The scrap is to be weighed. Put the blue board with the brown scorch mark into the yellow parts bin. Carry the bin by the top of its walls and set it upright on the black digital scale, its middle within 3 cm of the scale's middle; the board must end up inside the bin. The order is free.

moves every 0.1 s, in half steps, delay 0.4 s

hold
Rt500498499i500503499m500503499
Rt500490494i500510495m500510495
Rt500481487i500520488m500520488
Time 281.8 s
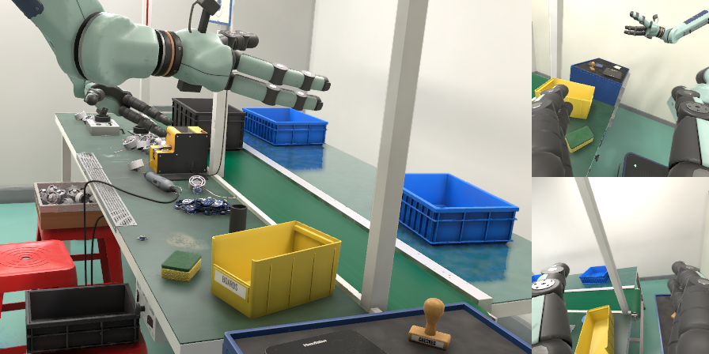C515 R511522497581507558554531421153t500408677i515590678m485590678e393459431 L435566615552510415422465448152t500592677i515409678m485409678e357488641

Rt500477482i500522485m500522485
Rt500481485i500520486m500520486
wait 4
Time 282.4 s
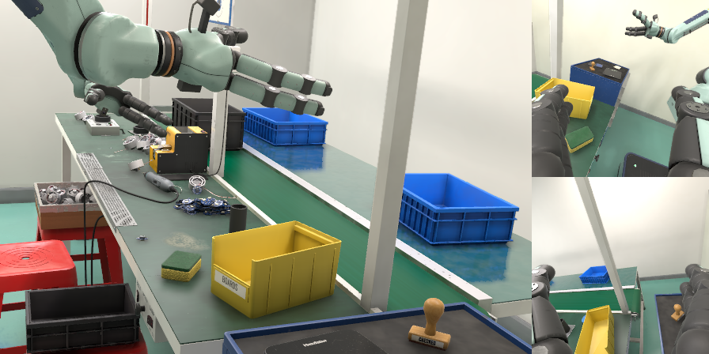C515 R511522496581507558554531421153t500389663i515609667m485609667e393459431 L435566615552510415422465448152t500592677i515409678m485409678e357488641

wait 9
L500504502504500503500t500496500i500504500m500504500
L501510506508502503500t500493500i500508500m500508500
L503518510515502506500t500490500i500510500m500510500
L504526515521502509500t500489500i500510500m500510500
L504532517526504514500t500490500i500510500m500510500
L506538519528504514500t500492500i500511500m500511500
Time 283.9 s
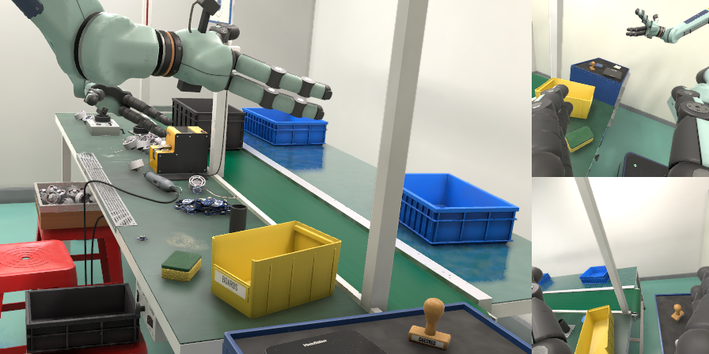C515 R511522496581507558554531421153t500381657i515618660m485618660e393459431 L435566615552511415422465448152t500592677i515409678m485409678e357487640

L507540521530504514500t500494500i500511500m500511500
L505540521532504514500t500495500i500511500m500511500
L506538519532504516500t500494500i500511500m500511500
L506538519532502516500t500493500i500511500m500511500
L507538521532504514500t500492500i500511500m500511500
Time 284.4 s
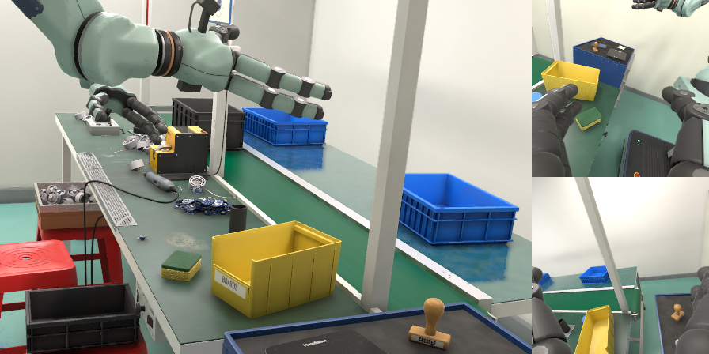C515 R511522496581507558554531421153t500381657i515618660m485618660e393459431 L436574619548531418424468444127t500576677i515427678m485427678e359485638

L505538521532504514500t500492500i500511500m500511500
L506540519532504514500t500491499i500512498m500512498
L506540519532504514500t500491499i500512493m500512493
L506540519532504514500t500491500i500512489m500512489
L506540519532504514500t500491500i500511485m500511485
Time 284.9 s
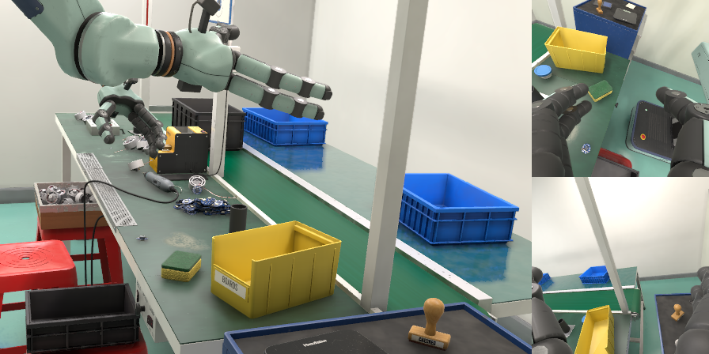C515 R511522496581507558554531421153t500381657i515618660m485618660e393459431 L437585625539559429426474438101t500566677i515443678m485443678e363482633

L508540517532504514500t500490498i500510488m500510488
L508540517532504516500t500489492i500510492m500510492
L508540517532504516500t500489487i500503497m500503497
L506542519532504514500t500489484i500503499m500503499
L506542519532504514500t500490489i500503500m500503500
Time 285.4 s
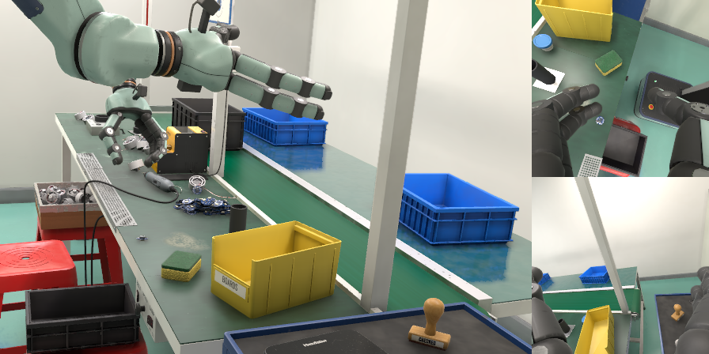C515 R511522497581507558554531421153t500381657i515618660m485618660e393459431 L438596631528580447426483435069t500553677i515462668m485462668e368479628

L508542517532504514500t500491494
L508544517532504514500t500497502i500501500m500501500
L506550517532504514500t500499502i500505498m500505498
L504566515528504514500t500504500i500501500m500501500
L505582511525502511500t500500498
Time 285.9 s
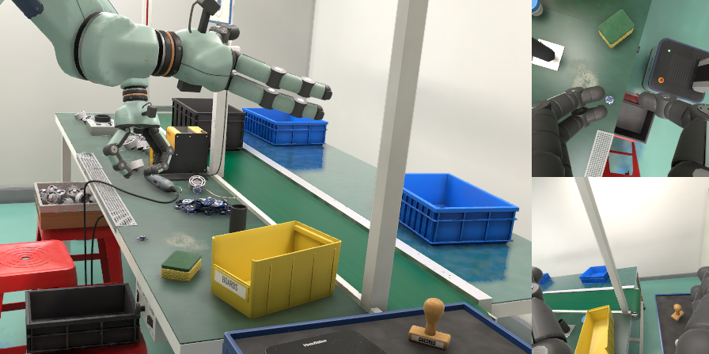C515 R511522497581507558554531421153t500381657i515618660m485618660e393459431 L439607636514595471425491434043t500536660i515470660m485470660e377479621

L503584508517502508500t500497498
L501576504510502503500t500495499
L499558504i500499500m500499500
L498540500502500500500
L500520498
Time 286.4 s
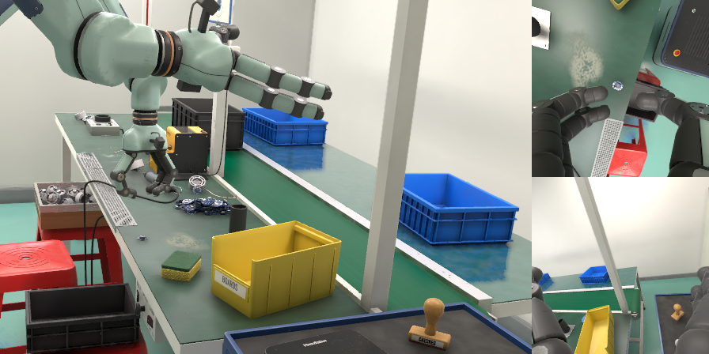C515 R511522496581507558553531421153t500381657i515618660m485618660e393459431 L441623641502600495424498435037t500534659i515474660m485474660e394484613

L500506498
hold
hold
L498512502
L497526504
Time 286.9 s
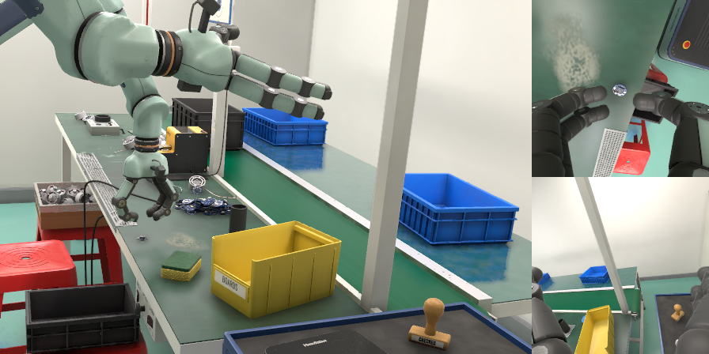C515 R511522497581507558554531421153t500381657i515618660m485618660e393459431 L441636642500600500423500436034t500529659i515473660m485473660e403492613

L497544508
L497554510
L497550506
L497536504
L500524500
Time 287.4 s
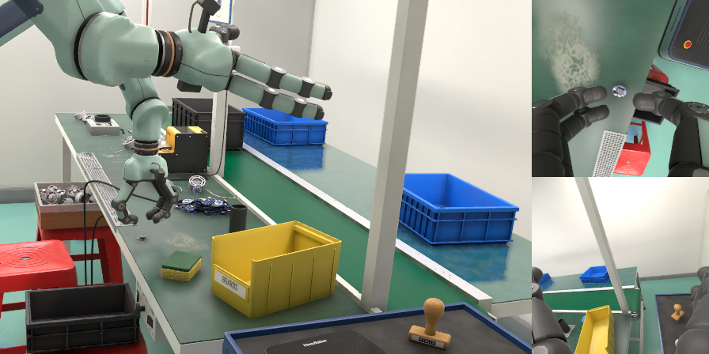C515 R511522496581507558554531421153t500381657i515618660m485618660e393459431 L441638642500600500423500436034t500529659i515473660m485473660e403494614

L500518500
hold
hold
hold
Lt500497501i500503501m500503501
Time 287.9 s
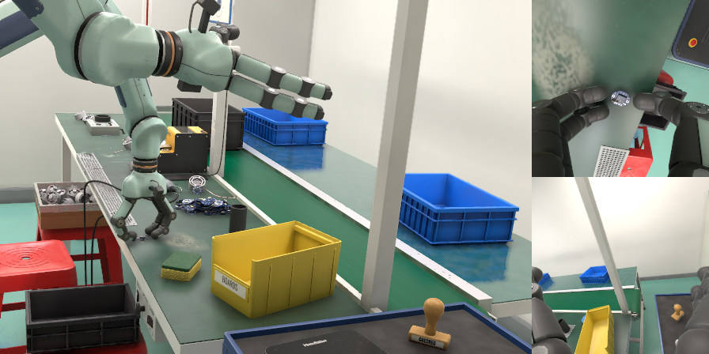C515 R511522497581507558554531421153t500381657i515618660m485618660e393459431 L440649643500600500423500436034t500529659i515473660m485473660e407502618

Lt500496501i500504501m500504501
hold
Lt500496500i500504500m500505500
Li500505500m500505500
Lt500497500
Li500504501m500504501
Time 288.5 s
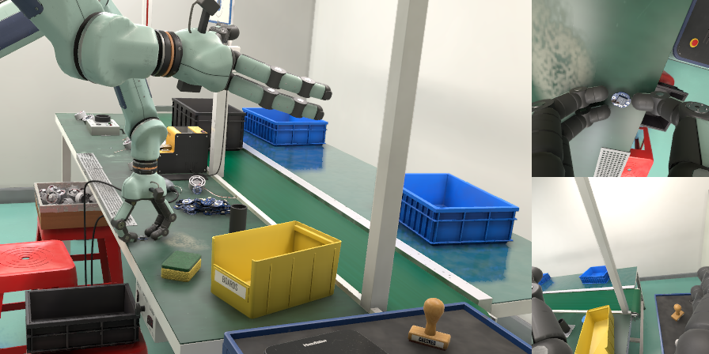C515 R511522496581507558554531421153t500381657i515618660m485618660e393459431 L440650643500600500423500436029t500526658i515475660m485475660e407502618

Lt500497501i500504501m500504501
Lt500497501i500504501m500504501
Lt500496500i500505500m500505500
Lt500501500i500501500m500501500
Lt500499499i500501499m500500499
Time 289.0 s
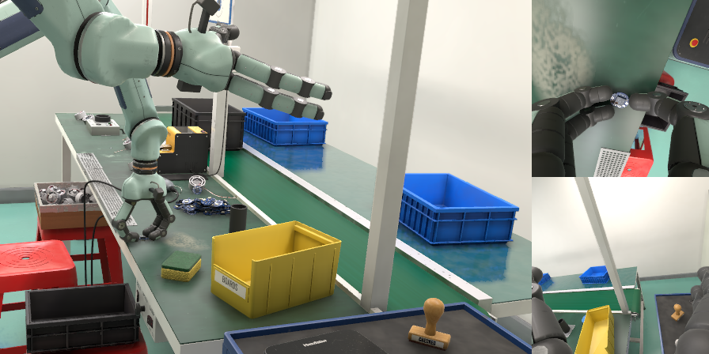C515 R511522496581507558554531421153t500381657i515618660m485618660e393459431 L440650643500600500423500436020t500523658i515480659m485480659e407502618

Lt500498499i500502499m500500499
hold
Li500503499
Lm500501500
hold
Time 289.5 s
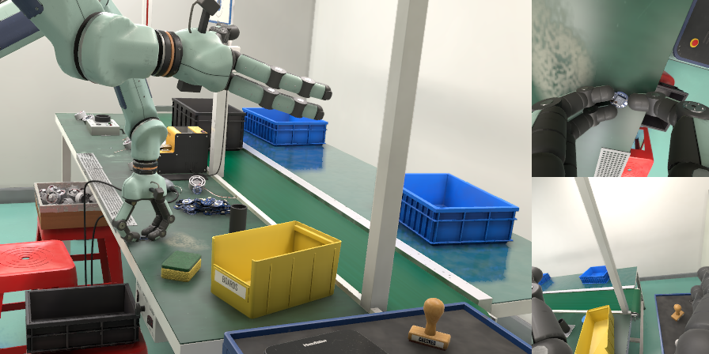C515 R511522496581507558554531421153t500381657i515618660m485618660e393459431 L441650643500600500423500436015t500521658i515483659m485484659e407502618

hold
L498500500
L498494500
L500486500
L500476500i500501501
L500462500
L500454500t500499500i500501501m500501500
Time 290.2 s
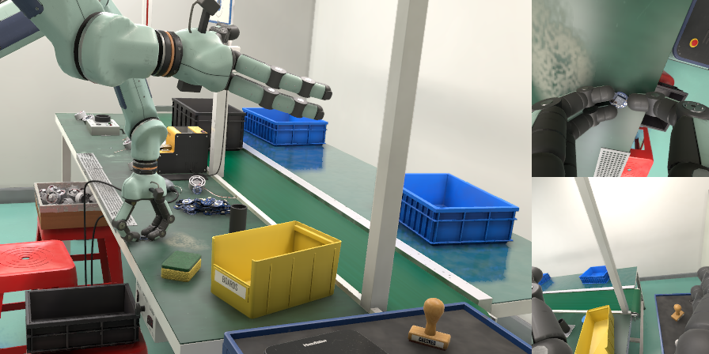C515 R511522496581507558554531421153t500381657i515618660m485618660e393459431 L440650643500600500423500436014t500521658i515483659m485485659e407502618

L500456500
L500466500
Lt500498500i500501500m500502500
L500494500
Li500502500
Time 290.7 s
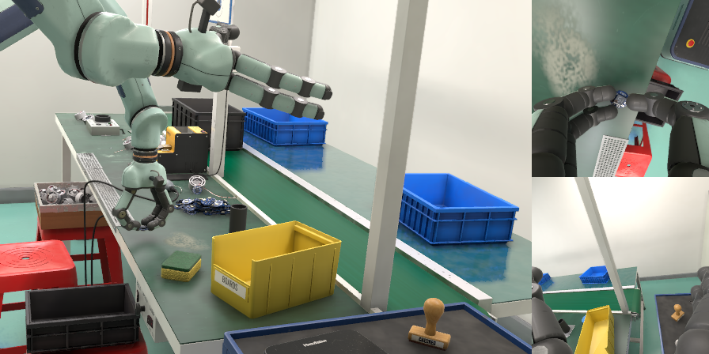C515 R511522497581507558554531421153t500381657i515618660m485618660e393459431 L440642643500600500423500436012t500519658i515485660m485485659e404497616

Lt500498499m500502499
Li500502499
R502502500 L500492500t500497499m500503499
R504506499497502504500 L500478500i500502499
R508512497495502507500 L500454500
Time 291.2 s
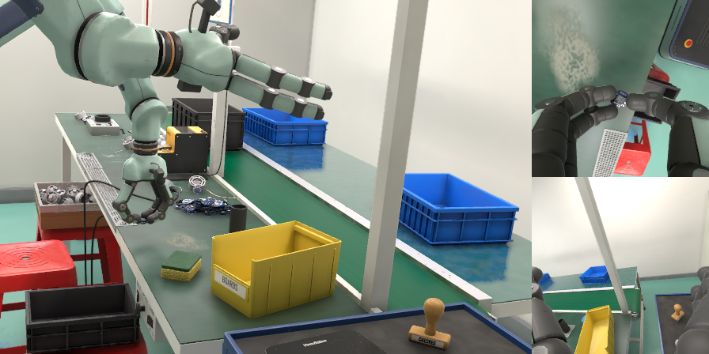C515 R511522497581507558554531421153t500381657i515618660m485618660e393459431 L440638643500600500423500436011t500519658i515486660m485486660e403494615

R515516496492502511500 L500430500
R521524495488504515500 L505410497
R525530493485506518500 L514398488500500498500
R529536494485506520500 L532402474501500496500
R531538494483506522500 L552420457501500494500e486464454
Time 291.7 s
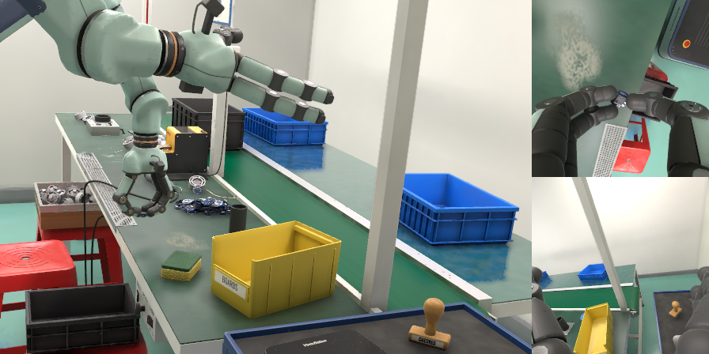C515 R512524496581510557552531420153t500381657i515618660m485618660e393459431 L440634643500600500423500436010t500519659i515486660m485486660e401491614

R533538494483506522500 L573448441501500494500e506482452
R533538494483506522500 L582474432499500492500e522496457
R531538494483508522500 L586492429499502490500e531506462
R531538494483508522500 L587500427502502488500
R533538494483506524500 L589504427502500488500
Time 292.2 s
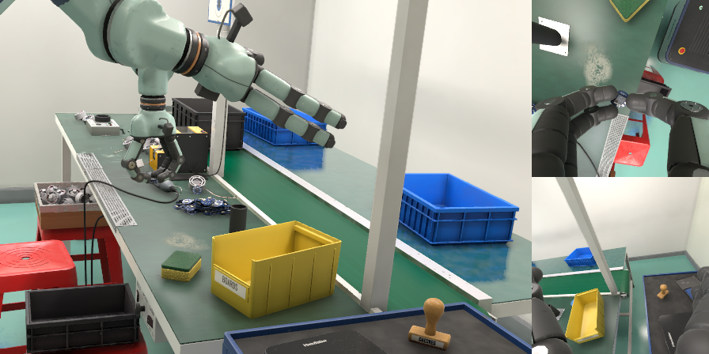C515 R520533495580532551543528414153t500381657i515618660m485618660e397459432 L448609637504600501423504436010t500519659i515486660m485486660e391477605

R533538492483506524500 L589504425500500488500
R533538492483506522500 L589502427500502488500
R531538494483506522500 L587502427500502488500
R533536492483508522500 L587504427502502488500
R533538492483508522500 L587504427502500488500
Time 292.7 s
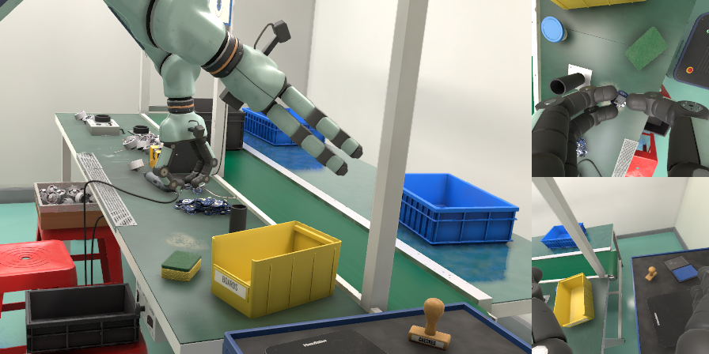C515 R528544493574554540533522408153t500381657i515618660m485618660e406461434 L471607618513599501424511436010t500519659i515486660m485486660e399479594

R533538494483506522500 L587502427500500488500
R535538495483506522500 L587502427500502488500
R535538495483506522500 L587502427502502488500
R533538494483506520500 L589504427502500488500
R529534494485506518500 L584502431500500488500
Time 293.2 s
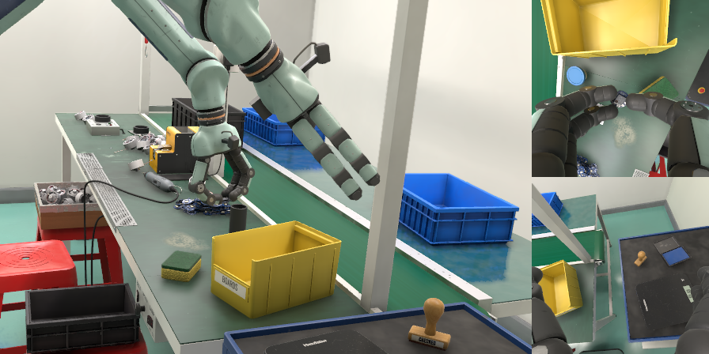C515 R537555491563573526524514404153t500381657i515618660m485618660e419464439 L494608599522597502425518437010t500519659i515486660m485486660e409485583

R525528495488506516500 L575502438500502488500
R518522498490504513500e539526513 L561502450501502490500
R512516500493502507500e528522504 L544502462501500492500
R508510497495502503500e516514500 L525500479
L509498491
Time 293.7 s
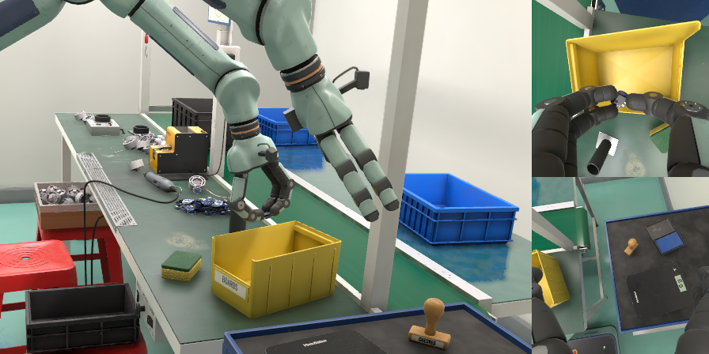C515 R545565489549586512517504402153t500381657i515618660m485618660e434470446 L517609580531595502426525438010t500519659i515486660m485486660e419495571

R500498502
L500500500
hold
L500502502
L500514500
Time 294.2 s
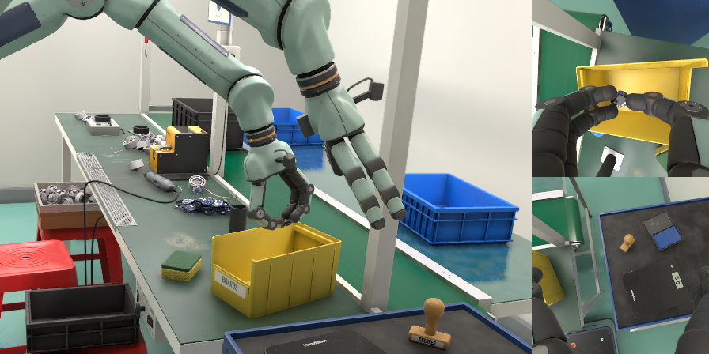C515 R547568488545589507515500401153t500381657i515618660m485618660e441475448 L525609573535594502427529438010t500519659i515486660m485486660e423501565

L500528500
L500552498
L502572498
L500590500
L500594500
L498592500
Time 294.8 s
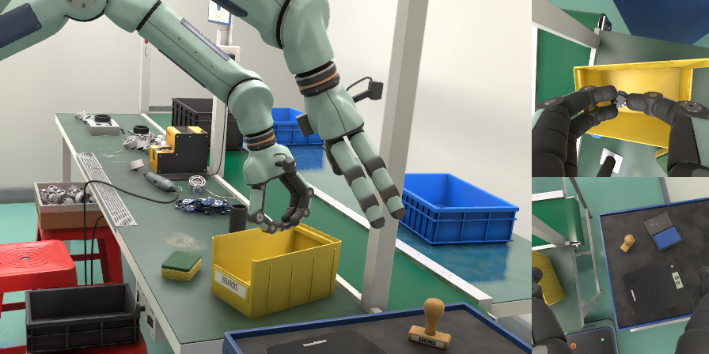C515 R547568489545589507515500401153t500381657i515618660m485618660e440475448 L525612573535594502427529438010t500519659i515486660m485486660e424502565

L500586500
L500568500
L500550500
L500534500
L498528500
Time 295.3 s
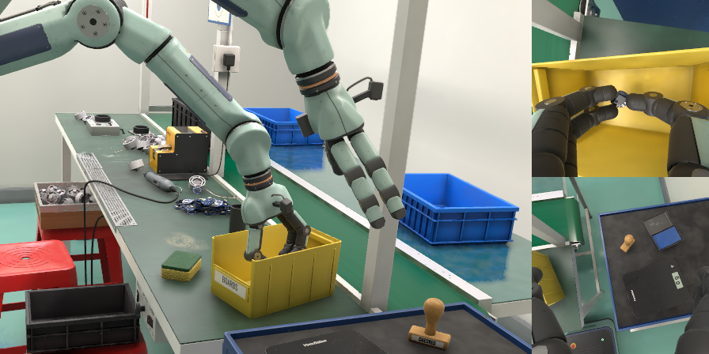C515 R547568489545589507515500401153t500381657i515618660m485618660e440475448 L525634573535594502427529438010t500519659i515486660m485486660e430515565

L500516500
hold
hold
Rt500504503i500498501m500498501
Rt500507506i500494503m500494503 Lt500500499i500498500m500500499
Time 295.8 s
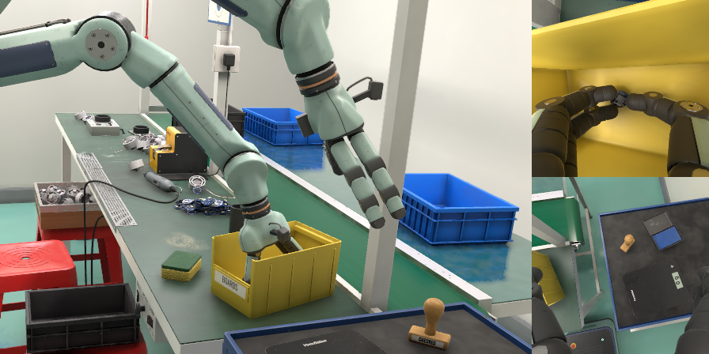C515 R547568489545589507515500401153t500381657i515618660m485618660e440475448 L525647573535594502427529438010t500519659i515486660m485486660e433524566

Rt500510508i500491505m500491505 L500500500t500505501i500492500m500493500
Rt500511509i500489507m500489507 Lt500509502i500488500m500489500
Rt500512509i500489508m500489508 Lt500509502i500488500m500489500
Rt500506505 Lt500508501i500491500m500491500
Rt500504502i500495503m500495503 Lt500506501m500494500
Rt500499500i500499501m500499501 Li500499500m500499500
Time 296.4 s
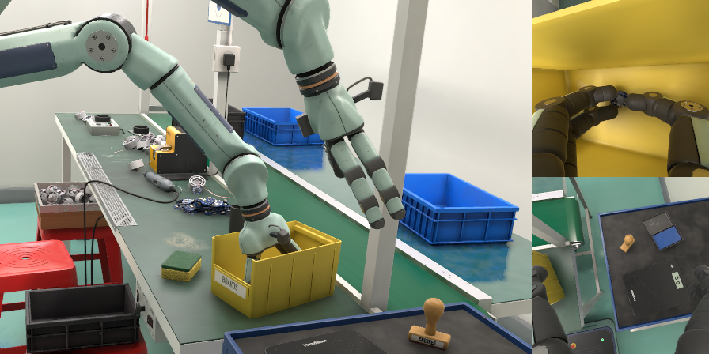C515 R547568489545589507515500401153t500387662i515613663m485613663e440475448 L525647573535594502427529438011t500519658i515485660m485485660e434524566

Rt500503502i500497502m500497502 Lt500504500i500501500m500501500
Rt500504502i500496502m500496502 Lm500502500
Rt500515507i500487506m500487506 L498504500
Rt500501501i500499501m500499501
Rt500503501i500498501m500498501 L498504500500500498500
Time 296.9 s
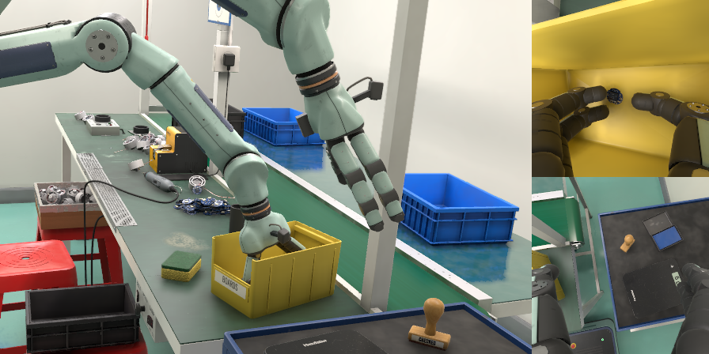C515 R547568489545589507515500401153t500397669i515602671m485602671e440475448 L526647573535594502427529438032t500527659i515472660m485472660e434524566

Rt500493497i500505498m500505498 Lt500502500
R500500500t500496498 Lt500501501
hold
hold
L500502500t500501501
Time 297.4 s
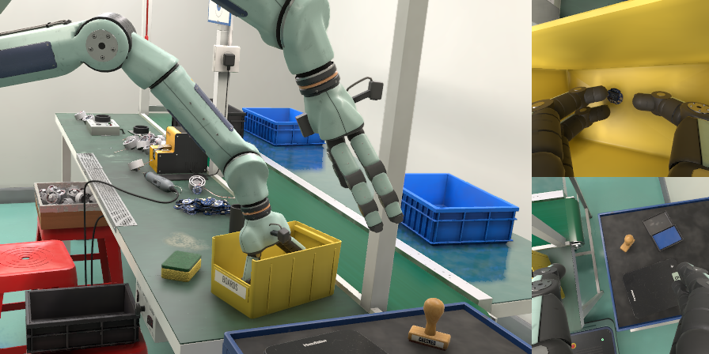C515 R547568488545589507515500401153t500403673i515597674m485597674e440475448 L526647573535593502427529438032t500528658i515474660m485474660e433524566

Lt500500501
hold
L500498500t500500501
L500486500
L500468500
L500440500t500499499
R498500502 L500418500
R494504511500498500500 L500398500
R490508527500494500500 L500390500
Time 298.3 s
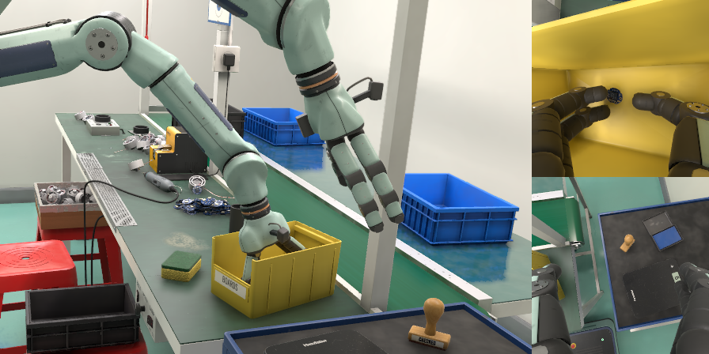C515 R547568488545589507515500401153t500399671i515599673m485599673e440475448 L525646573536593502427529438032t500528659i515474660m485474660e433523566

R483516548500490502500 L500386502
R477524567498488502500 L495386503
R471530583498486500500 L478396515
R465532594500484500500 L458410531502500500500
R464532598500482502500 L433438549504498499500
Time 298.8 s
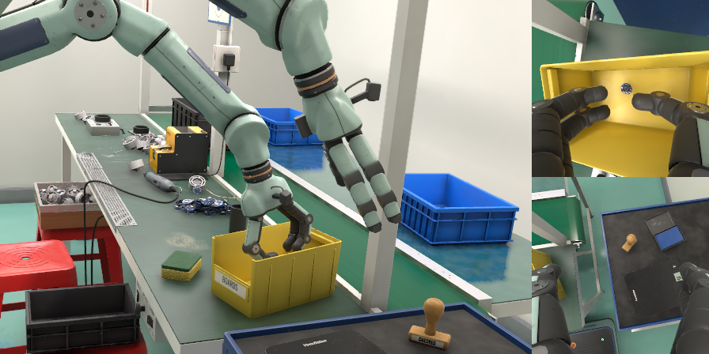C515 R546568491545589508517500401153t500399671i515599673m485599673e441475448 L525624573536593502427530438031t500527658i515474660m485474660e427509566

R464532598500482502500 L417464559506498499500
R467532596500482500500 L408484566506496499500
R465534596500482500500 L408488568
R464534598500482500500e515514551 L408488566504498499500
R464534598500482502500e515516553 L408488568506498499500
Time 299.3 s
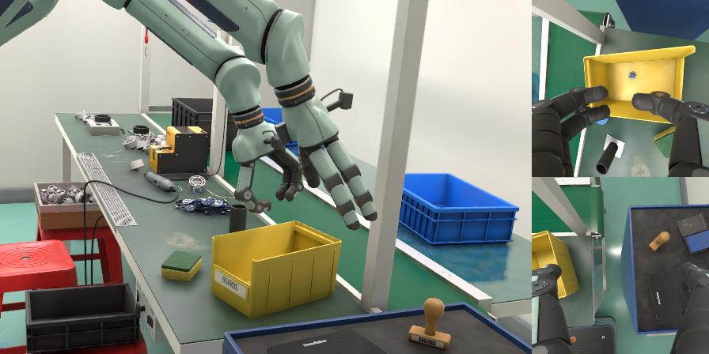C515 R540575510543589512528500404153t500399671i515599673m485599673e444477456 L519601577537593503428531438031t500527658i515474660m485474660e415490568

R466532598500482502500e517518553 L406488566506496499500
R467532596502482500500e517522553 L409488564506496501500
R467534596502482500500 L415490559506498501500
R465534596500482500500 L426490555504498501500
R467538594500484500500 L444492541504498501500
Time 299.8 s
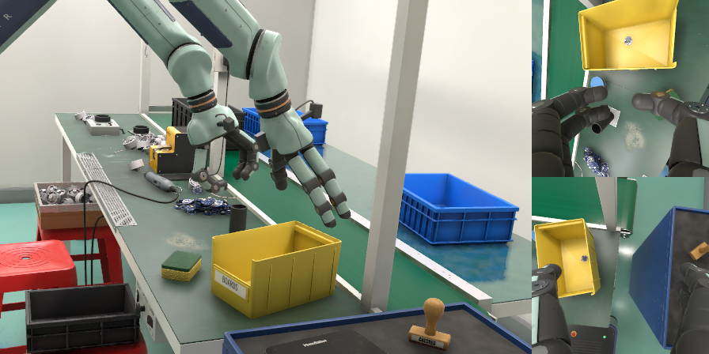C515 R530585538539590519545499411153t500399671i515599673m485599673e448480468 L493596596539591508430536438031t500527658i515474660m485474660e399475577

R474548585500486500500 L464496527502498500500
R485560567500488502500 L482498514
R498566546502492500500
R503556525
R503538510
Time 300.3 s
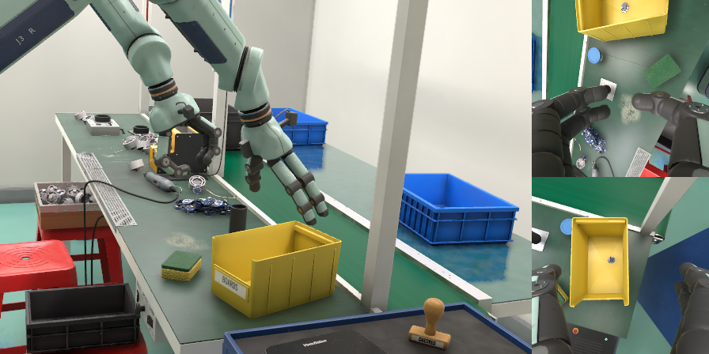C515 R521594563535590524558499419153t500399671i515599673m485599673e453487483 L473593611540591513432539438031t500527658i515474660m485474660e385467583

R504518503
R502506500500500500500
hold
hold
hold
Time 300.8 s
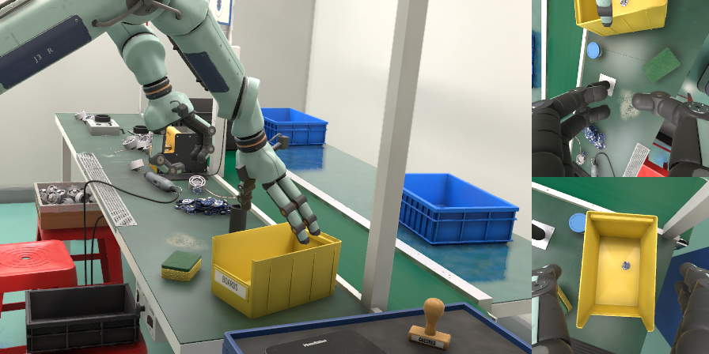C515 R519608574533591527563500422153t500399671i515599673m485599673e457497492 L471593613540591513432539438031t500527658i515474660m485474660e384466584

R502510500
R504520503
R506534503e504516519
R507540505
R505542505 L500500500
R505538505
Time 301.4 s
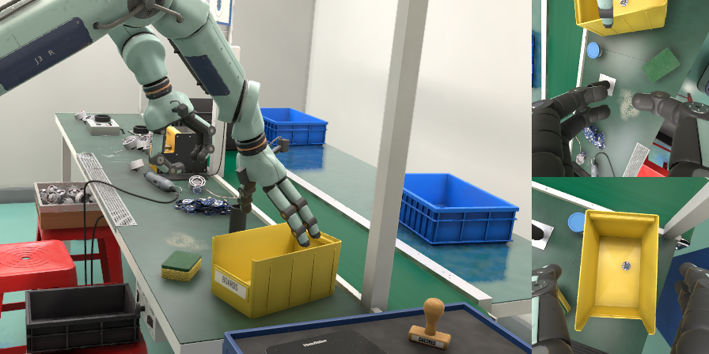C515 R520609574533591527563500422153t500399671i515599673m485599673e458498493 L471593613540591513432539438031t500527658i515474660m485474660e384466584

R506530503
R504522503
R502512500
hold
R500500500
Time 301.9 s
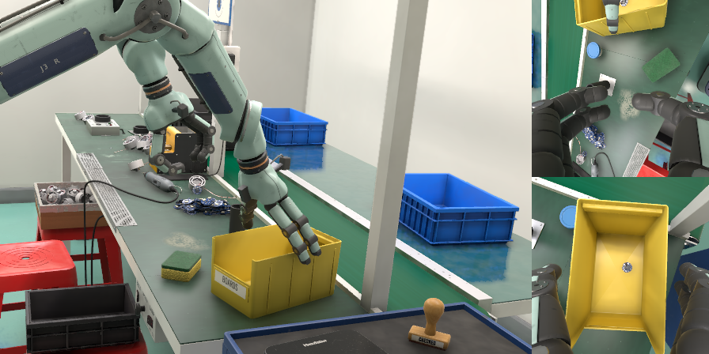C515 R521619576533591526563500422153t500399671i515599673m485599673e460503497 L471593613540591513432539438031t500527658i515474660m485474660e384466584

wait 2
Rt500504503i500497502m500497502
Rt500508505i500494504m500494504
Rt500511505i500491505m500491505
Rt500512503i500489504m500489504
Ri500488502m500488502
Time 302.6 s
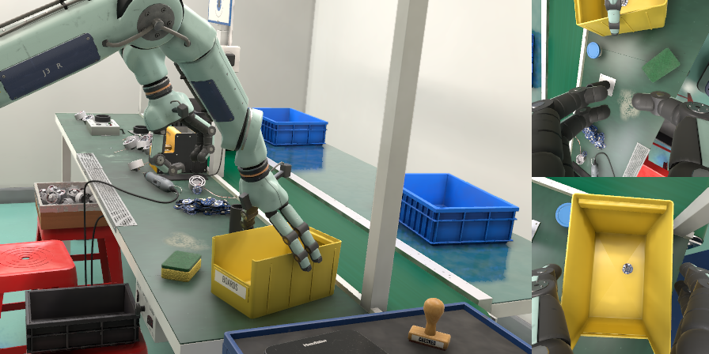C515 R522622576533591527563500422153t500399671i515599673m485599673e460505498 L471593613540591513432539438031t500527658i515474660m485474660e384466584

Rt500492497i500490501m500490501
Rt500488496i500491500m500497500
Ri500491500m500503500
Rt500499500i500498500m500501500
Rt500511505i500497501m500493501
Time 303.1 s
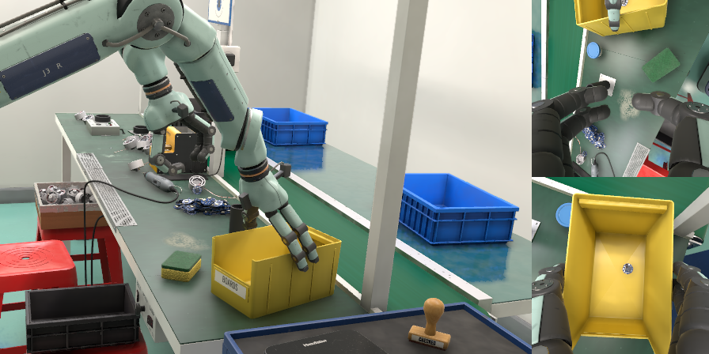C515 R522622576533591527563500422153t500412676i515587678m485587678e460505498 L471593613540591513432539438031t500527658i515474660m485474660e384466584

Rt500517508i500493503m500487503
Rt500520507i500488503m500485503
R500500500t500516506i500485504
Rt500516506i500483503m500486503
Rt500514505m500485503
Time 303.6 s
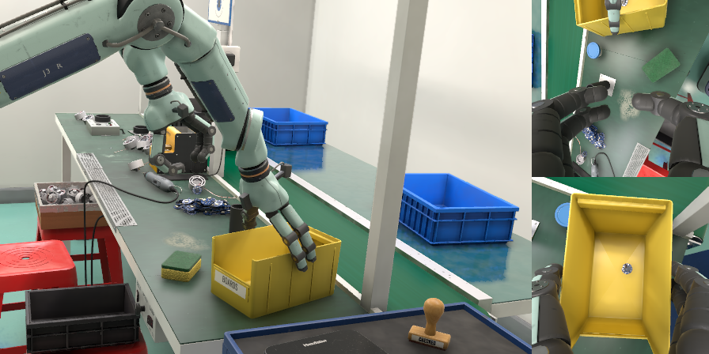C515 R522622576533591527563500422153t500402673i515580678m485585678e461505498 L471593613540591513432539438031t500527658i515474660m485474660e384466584

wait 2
R500488500
R498470500
R496448497
R493432495
R493436493
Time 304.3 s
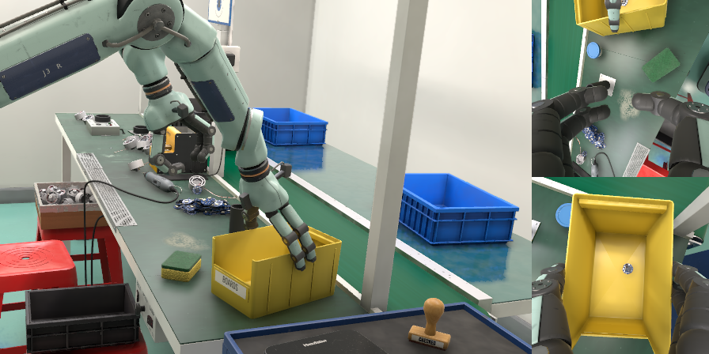C515 R522622576533591527563500422150t500408676i515580678m485580678e461505498 L471593613540591513432539438031t500527658i515474660m485474660e384466584

R495452495
R496474499
R498490500
hold
hold
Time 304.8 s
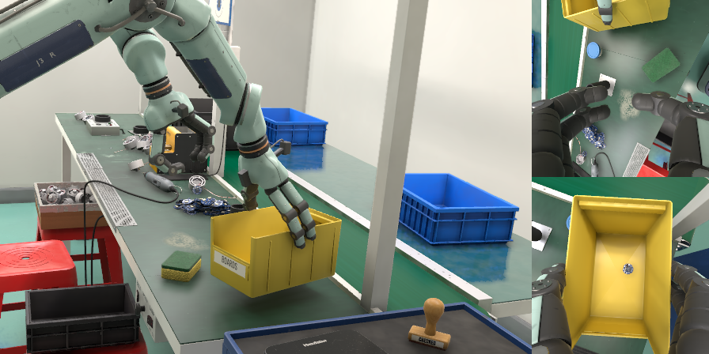C515 R521609575533591527563500422149t500408676i515579678m485579679e458499493 L471593613540591513432539438031t500527658i515474660m485474660e384466584

R496482497
R495464495
R489436490
R486418482e474454470
R493408461
R498414437
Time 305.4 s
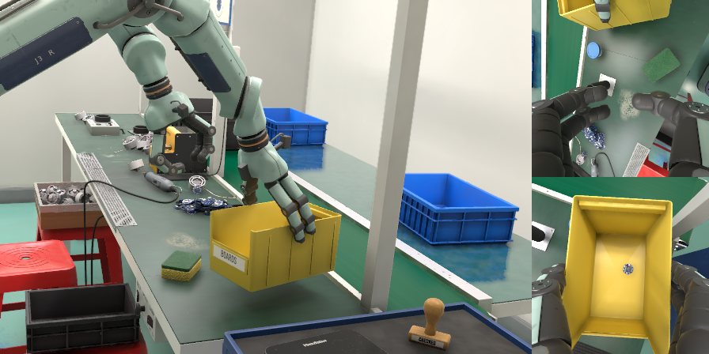C515 R520606575533591526563500422149t500408676i515579678m485579679e457497492 L471593613540591513432539438031t500527658i515474660m485474660e384466584

R512442409t500514505
R521470392500498502500
R528490385
R528496385500498500500
R528498385500498500500
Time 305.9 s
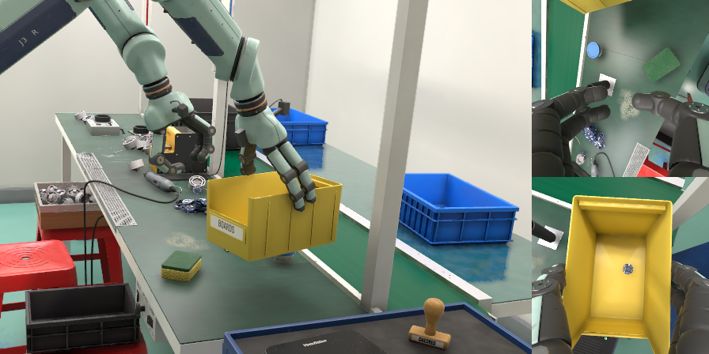C515 R518587567533590527563500422149t500408676i515579678m485579679e451485481 L471593613540591513432539438031t500527658i515474660m485474660e384466584

R528498385e490494426
R530498385500498500500e487496430
R527498387e487500432
R528498385500498500500e487502432
R528498385t500513505i500484503m500486503
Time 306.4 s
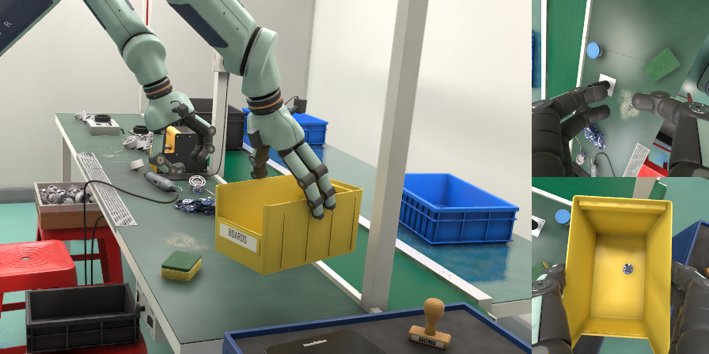C515 R524583538533590527564500423149t500408676i515579678m485579679e449481459 L471593613540591513432539438031t500527658i515474660m485474660e384466584

R528498385
R527498387500498502500
R527498387
R527498387500498500500
R527498387
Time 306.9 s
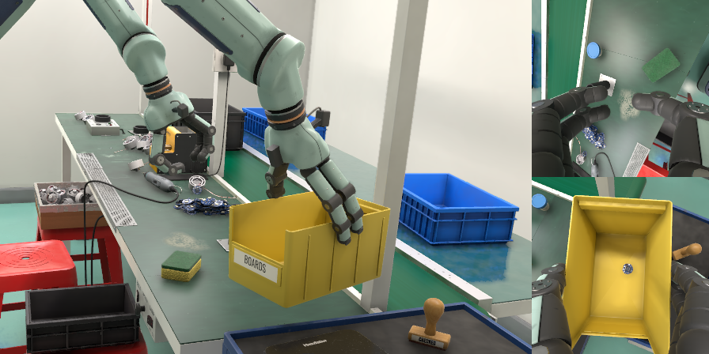C515 R532583508532590528566500424149t500408676i515579678m485579679e446481441 L471593613540591513432539438031t500527658i515474660m485474660e384466584

R527498387500498500500
R527500387
R527502391e498538439
R522516414e502546440
R514532441498498500500e507550448
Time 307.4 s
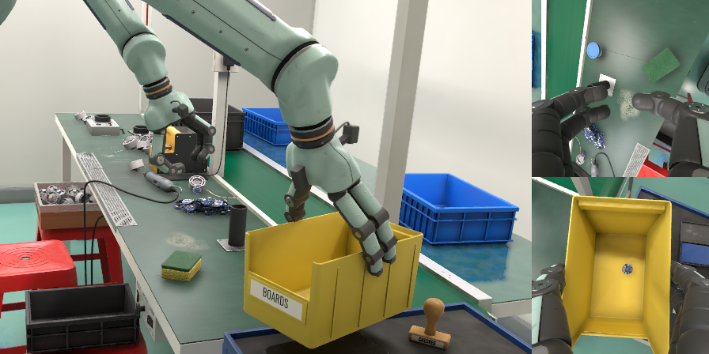C515 R539583479531591529567500426149t500407676i515578679m485579679e443485425 L471593613540591513432539438031t500527658i515474660m485474660e384466584

R508538473e509544463
R503534492500500498500e507534475
R500526502e504524482
R498516502e504516488
R498510500e503508494
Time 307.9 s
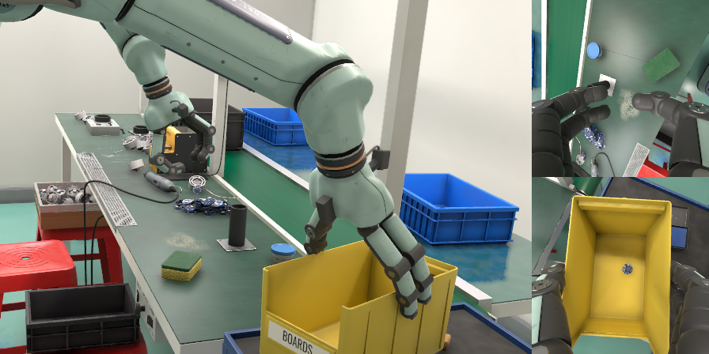C515 R545587454531591529568500427149t500407676i515578679m485579679e443495410 L471593612540591513432539438031t500527658i515474660m485474660e384466584

Re502504498
R498508500
hold
Rt500513505
hold
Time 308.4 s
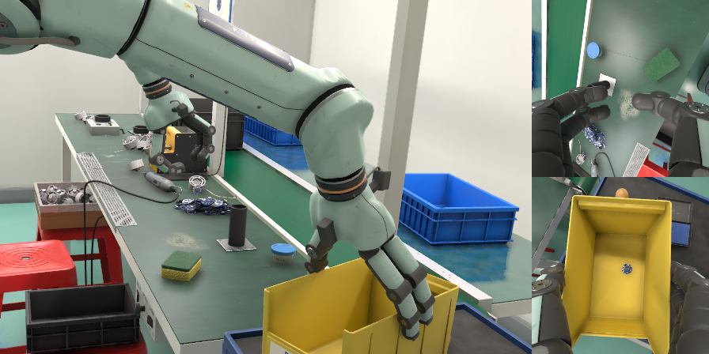C515 R546592453531590530568501427149t500407676i515578679m485579679e444501406 L471593613540591513432539438031t500527658i515474660m485474660e384466584

hold
Rt500507503i500493502m500494502
R500506500t500501500i500501500m500501500e500502498
R500504500t500500501e499506494
R500502500t500499500i500501500m500501500e499506494
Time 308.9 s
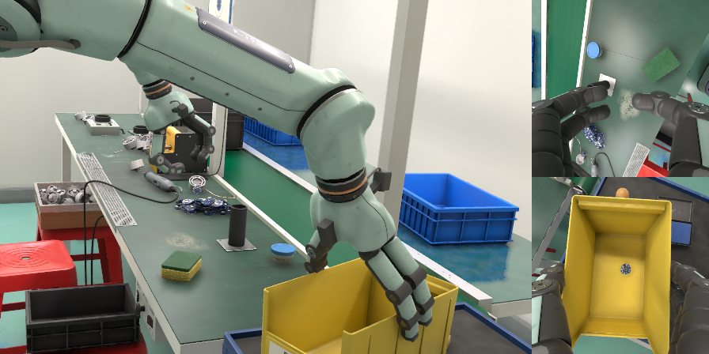C515 R546592453530590530568502427149t500407676i515578679m485578679e444502405 L471593613540591513432539438031t500527658i515474660m485474660e384466584

R498500500i500501500m500501500e499506494
Rt500501500i500501500m500501500e499506494
R498500500t500497498i500505500m500505500
R500496500t500493495i500513498m500512498e499504494
R498486498t500489492i500516495m500518494e497500494
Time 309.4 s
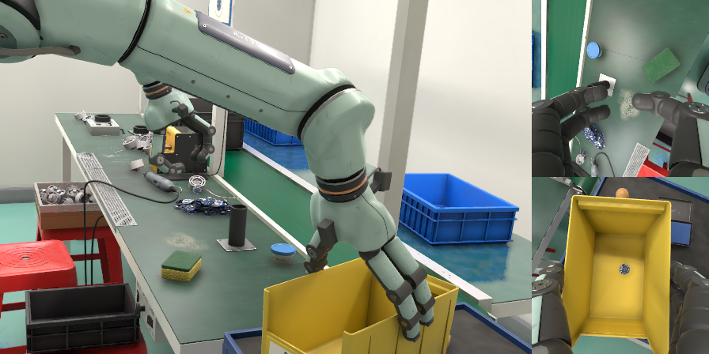C515 R546592454531590530568501427153t500404675i515580679m485580679e444503404 L471593613540591513432539438031t500527658i515474660m485474660e384466584

R495476495t500489492i500516493m500516493
R491460493t500490493i500514492m500514492
R487444490t500495496e479488489
R485428488t500499499m500505496e476494483
R484420484i500502498e474492482
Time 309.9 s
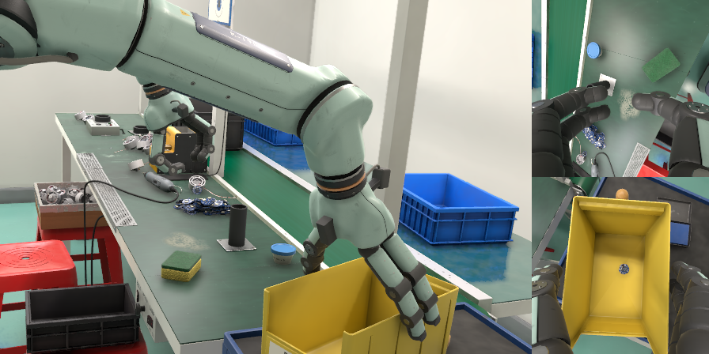C515 R546591453531590529568500427153t500398671i515592677m485592677e444505402 L471593613540591513432539438031t500527658i515474660m485474660e384466584

R486422486t500503502e480494485
R487434488t500503502e484496488
R489454492e491498493
R493468495e494498497
R496484497e498500498
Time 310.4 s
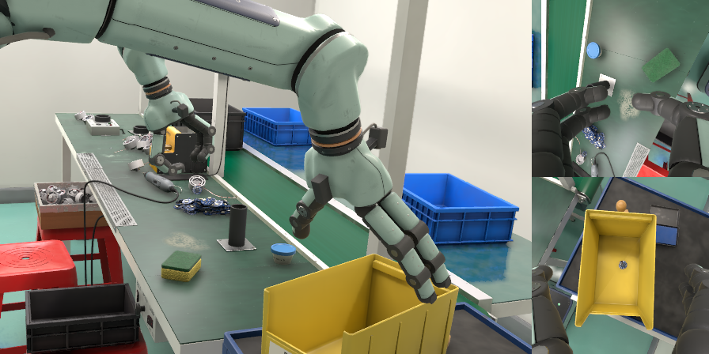C515 R542576450532590529568500427153t500390665i515605669m485605669e438501400 L471593612540591513432539438031t500527658i515474660m485474660e384466584

hold
hold
hold
R500500500
hold
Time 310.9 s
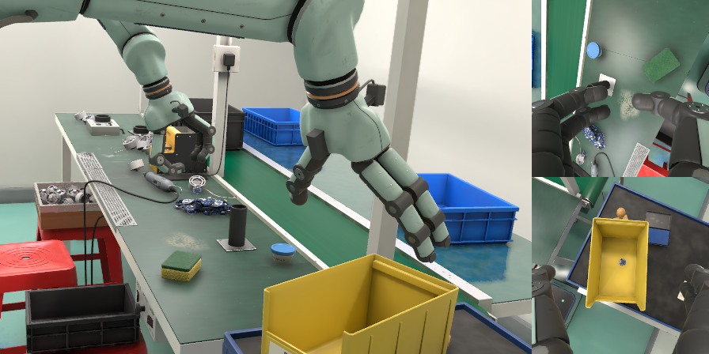C515 R540564448531590529568500427153t500393666i515606668m485606668e435500398 L471593613540591513432539438031t500527658i515474660m485474660e384466584

hold
hold
hold
hold
hold
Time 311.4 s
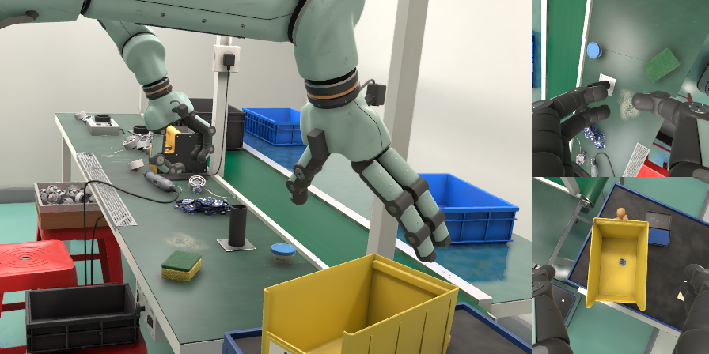C515 R540564448531590529568500427153t500393666i515606668m485606668e435500398 L471593613540591513432539438031t500527658i515474660m485474660e384466584

hold
hold
hold
hold
hold
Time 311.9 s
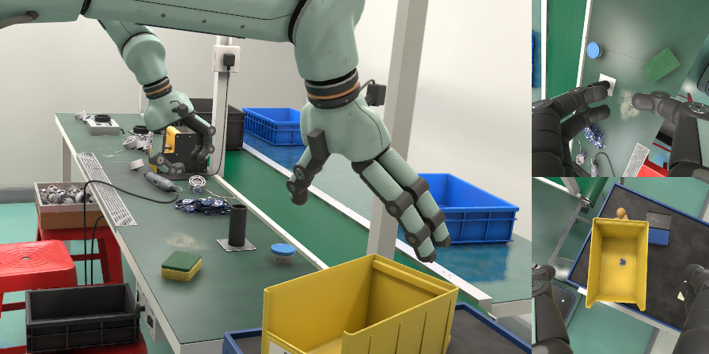C515 R540564448531590529568500427153t500393666i515606668m485606668e435500398 L471593613540591513432539438031t500527658i515474660m485474660e384466584

done
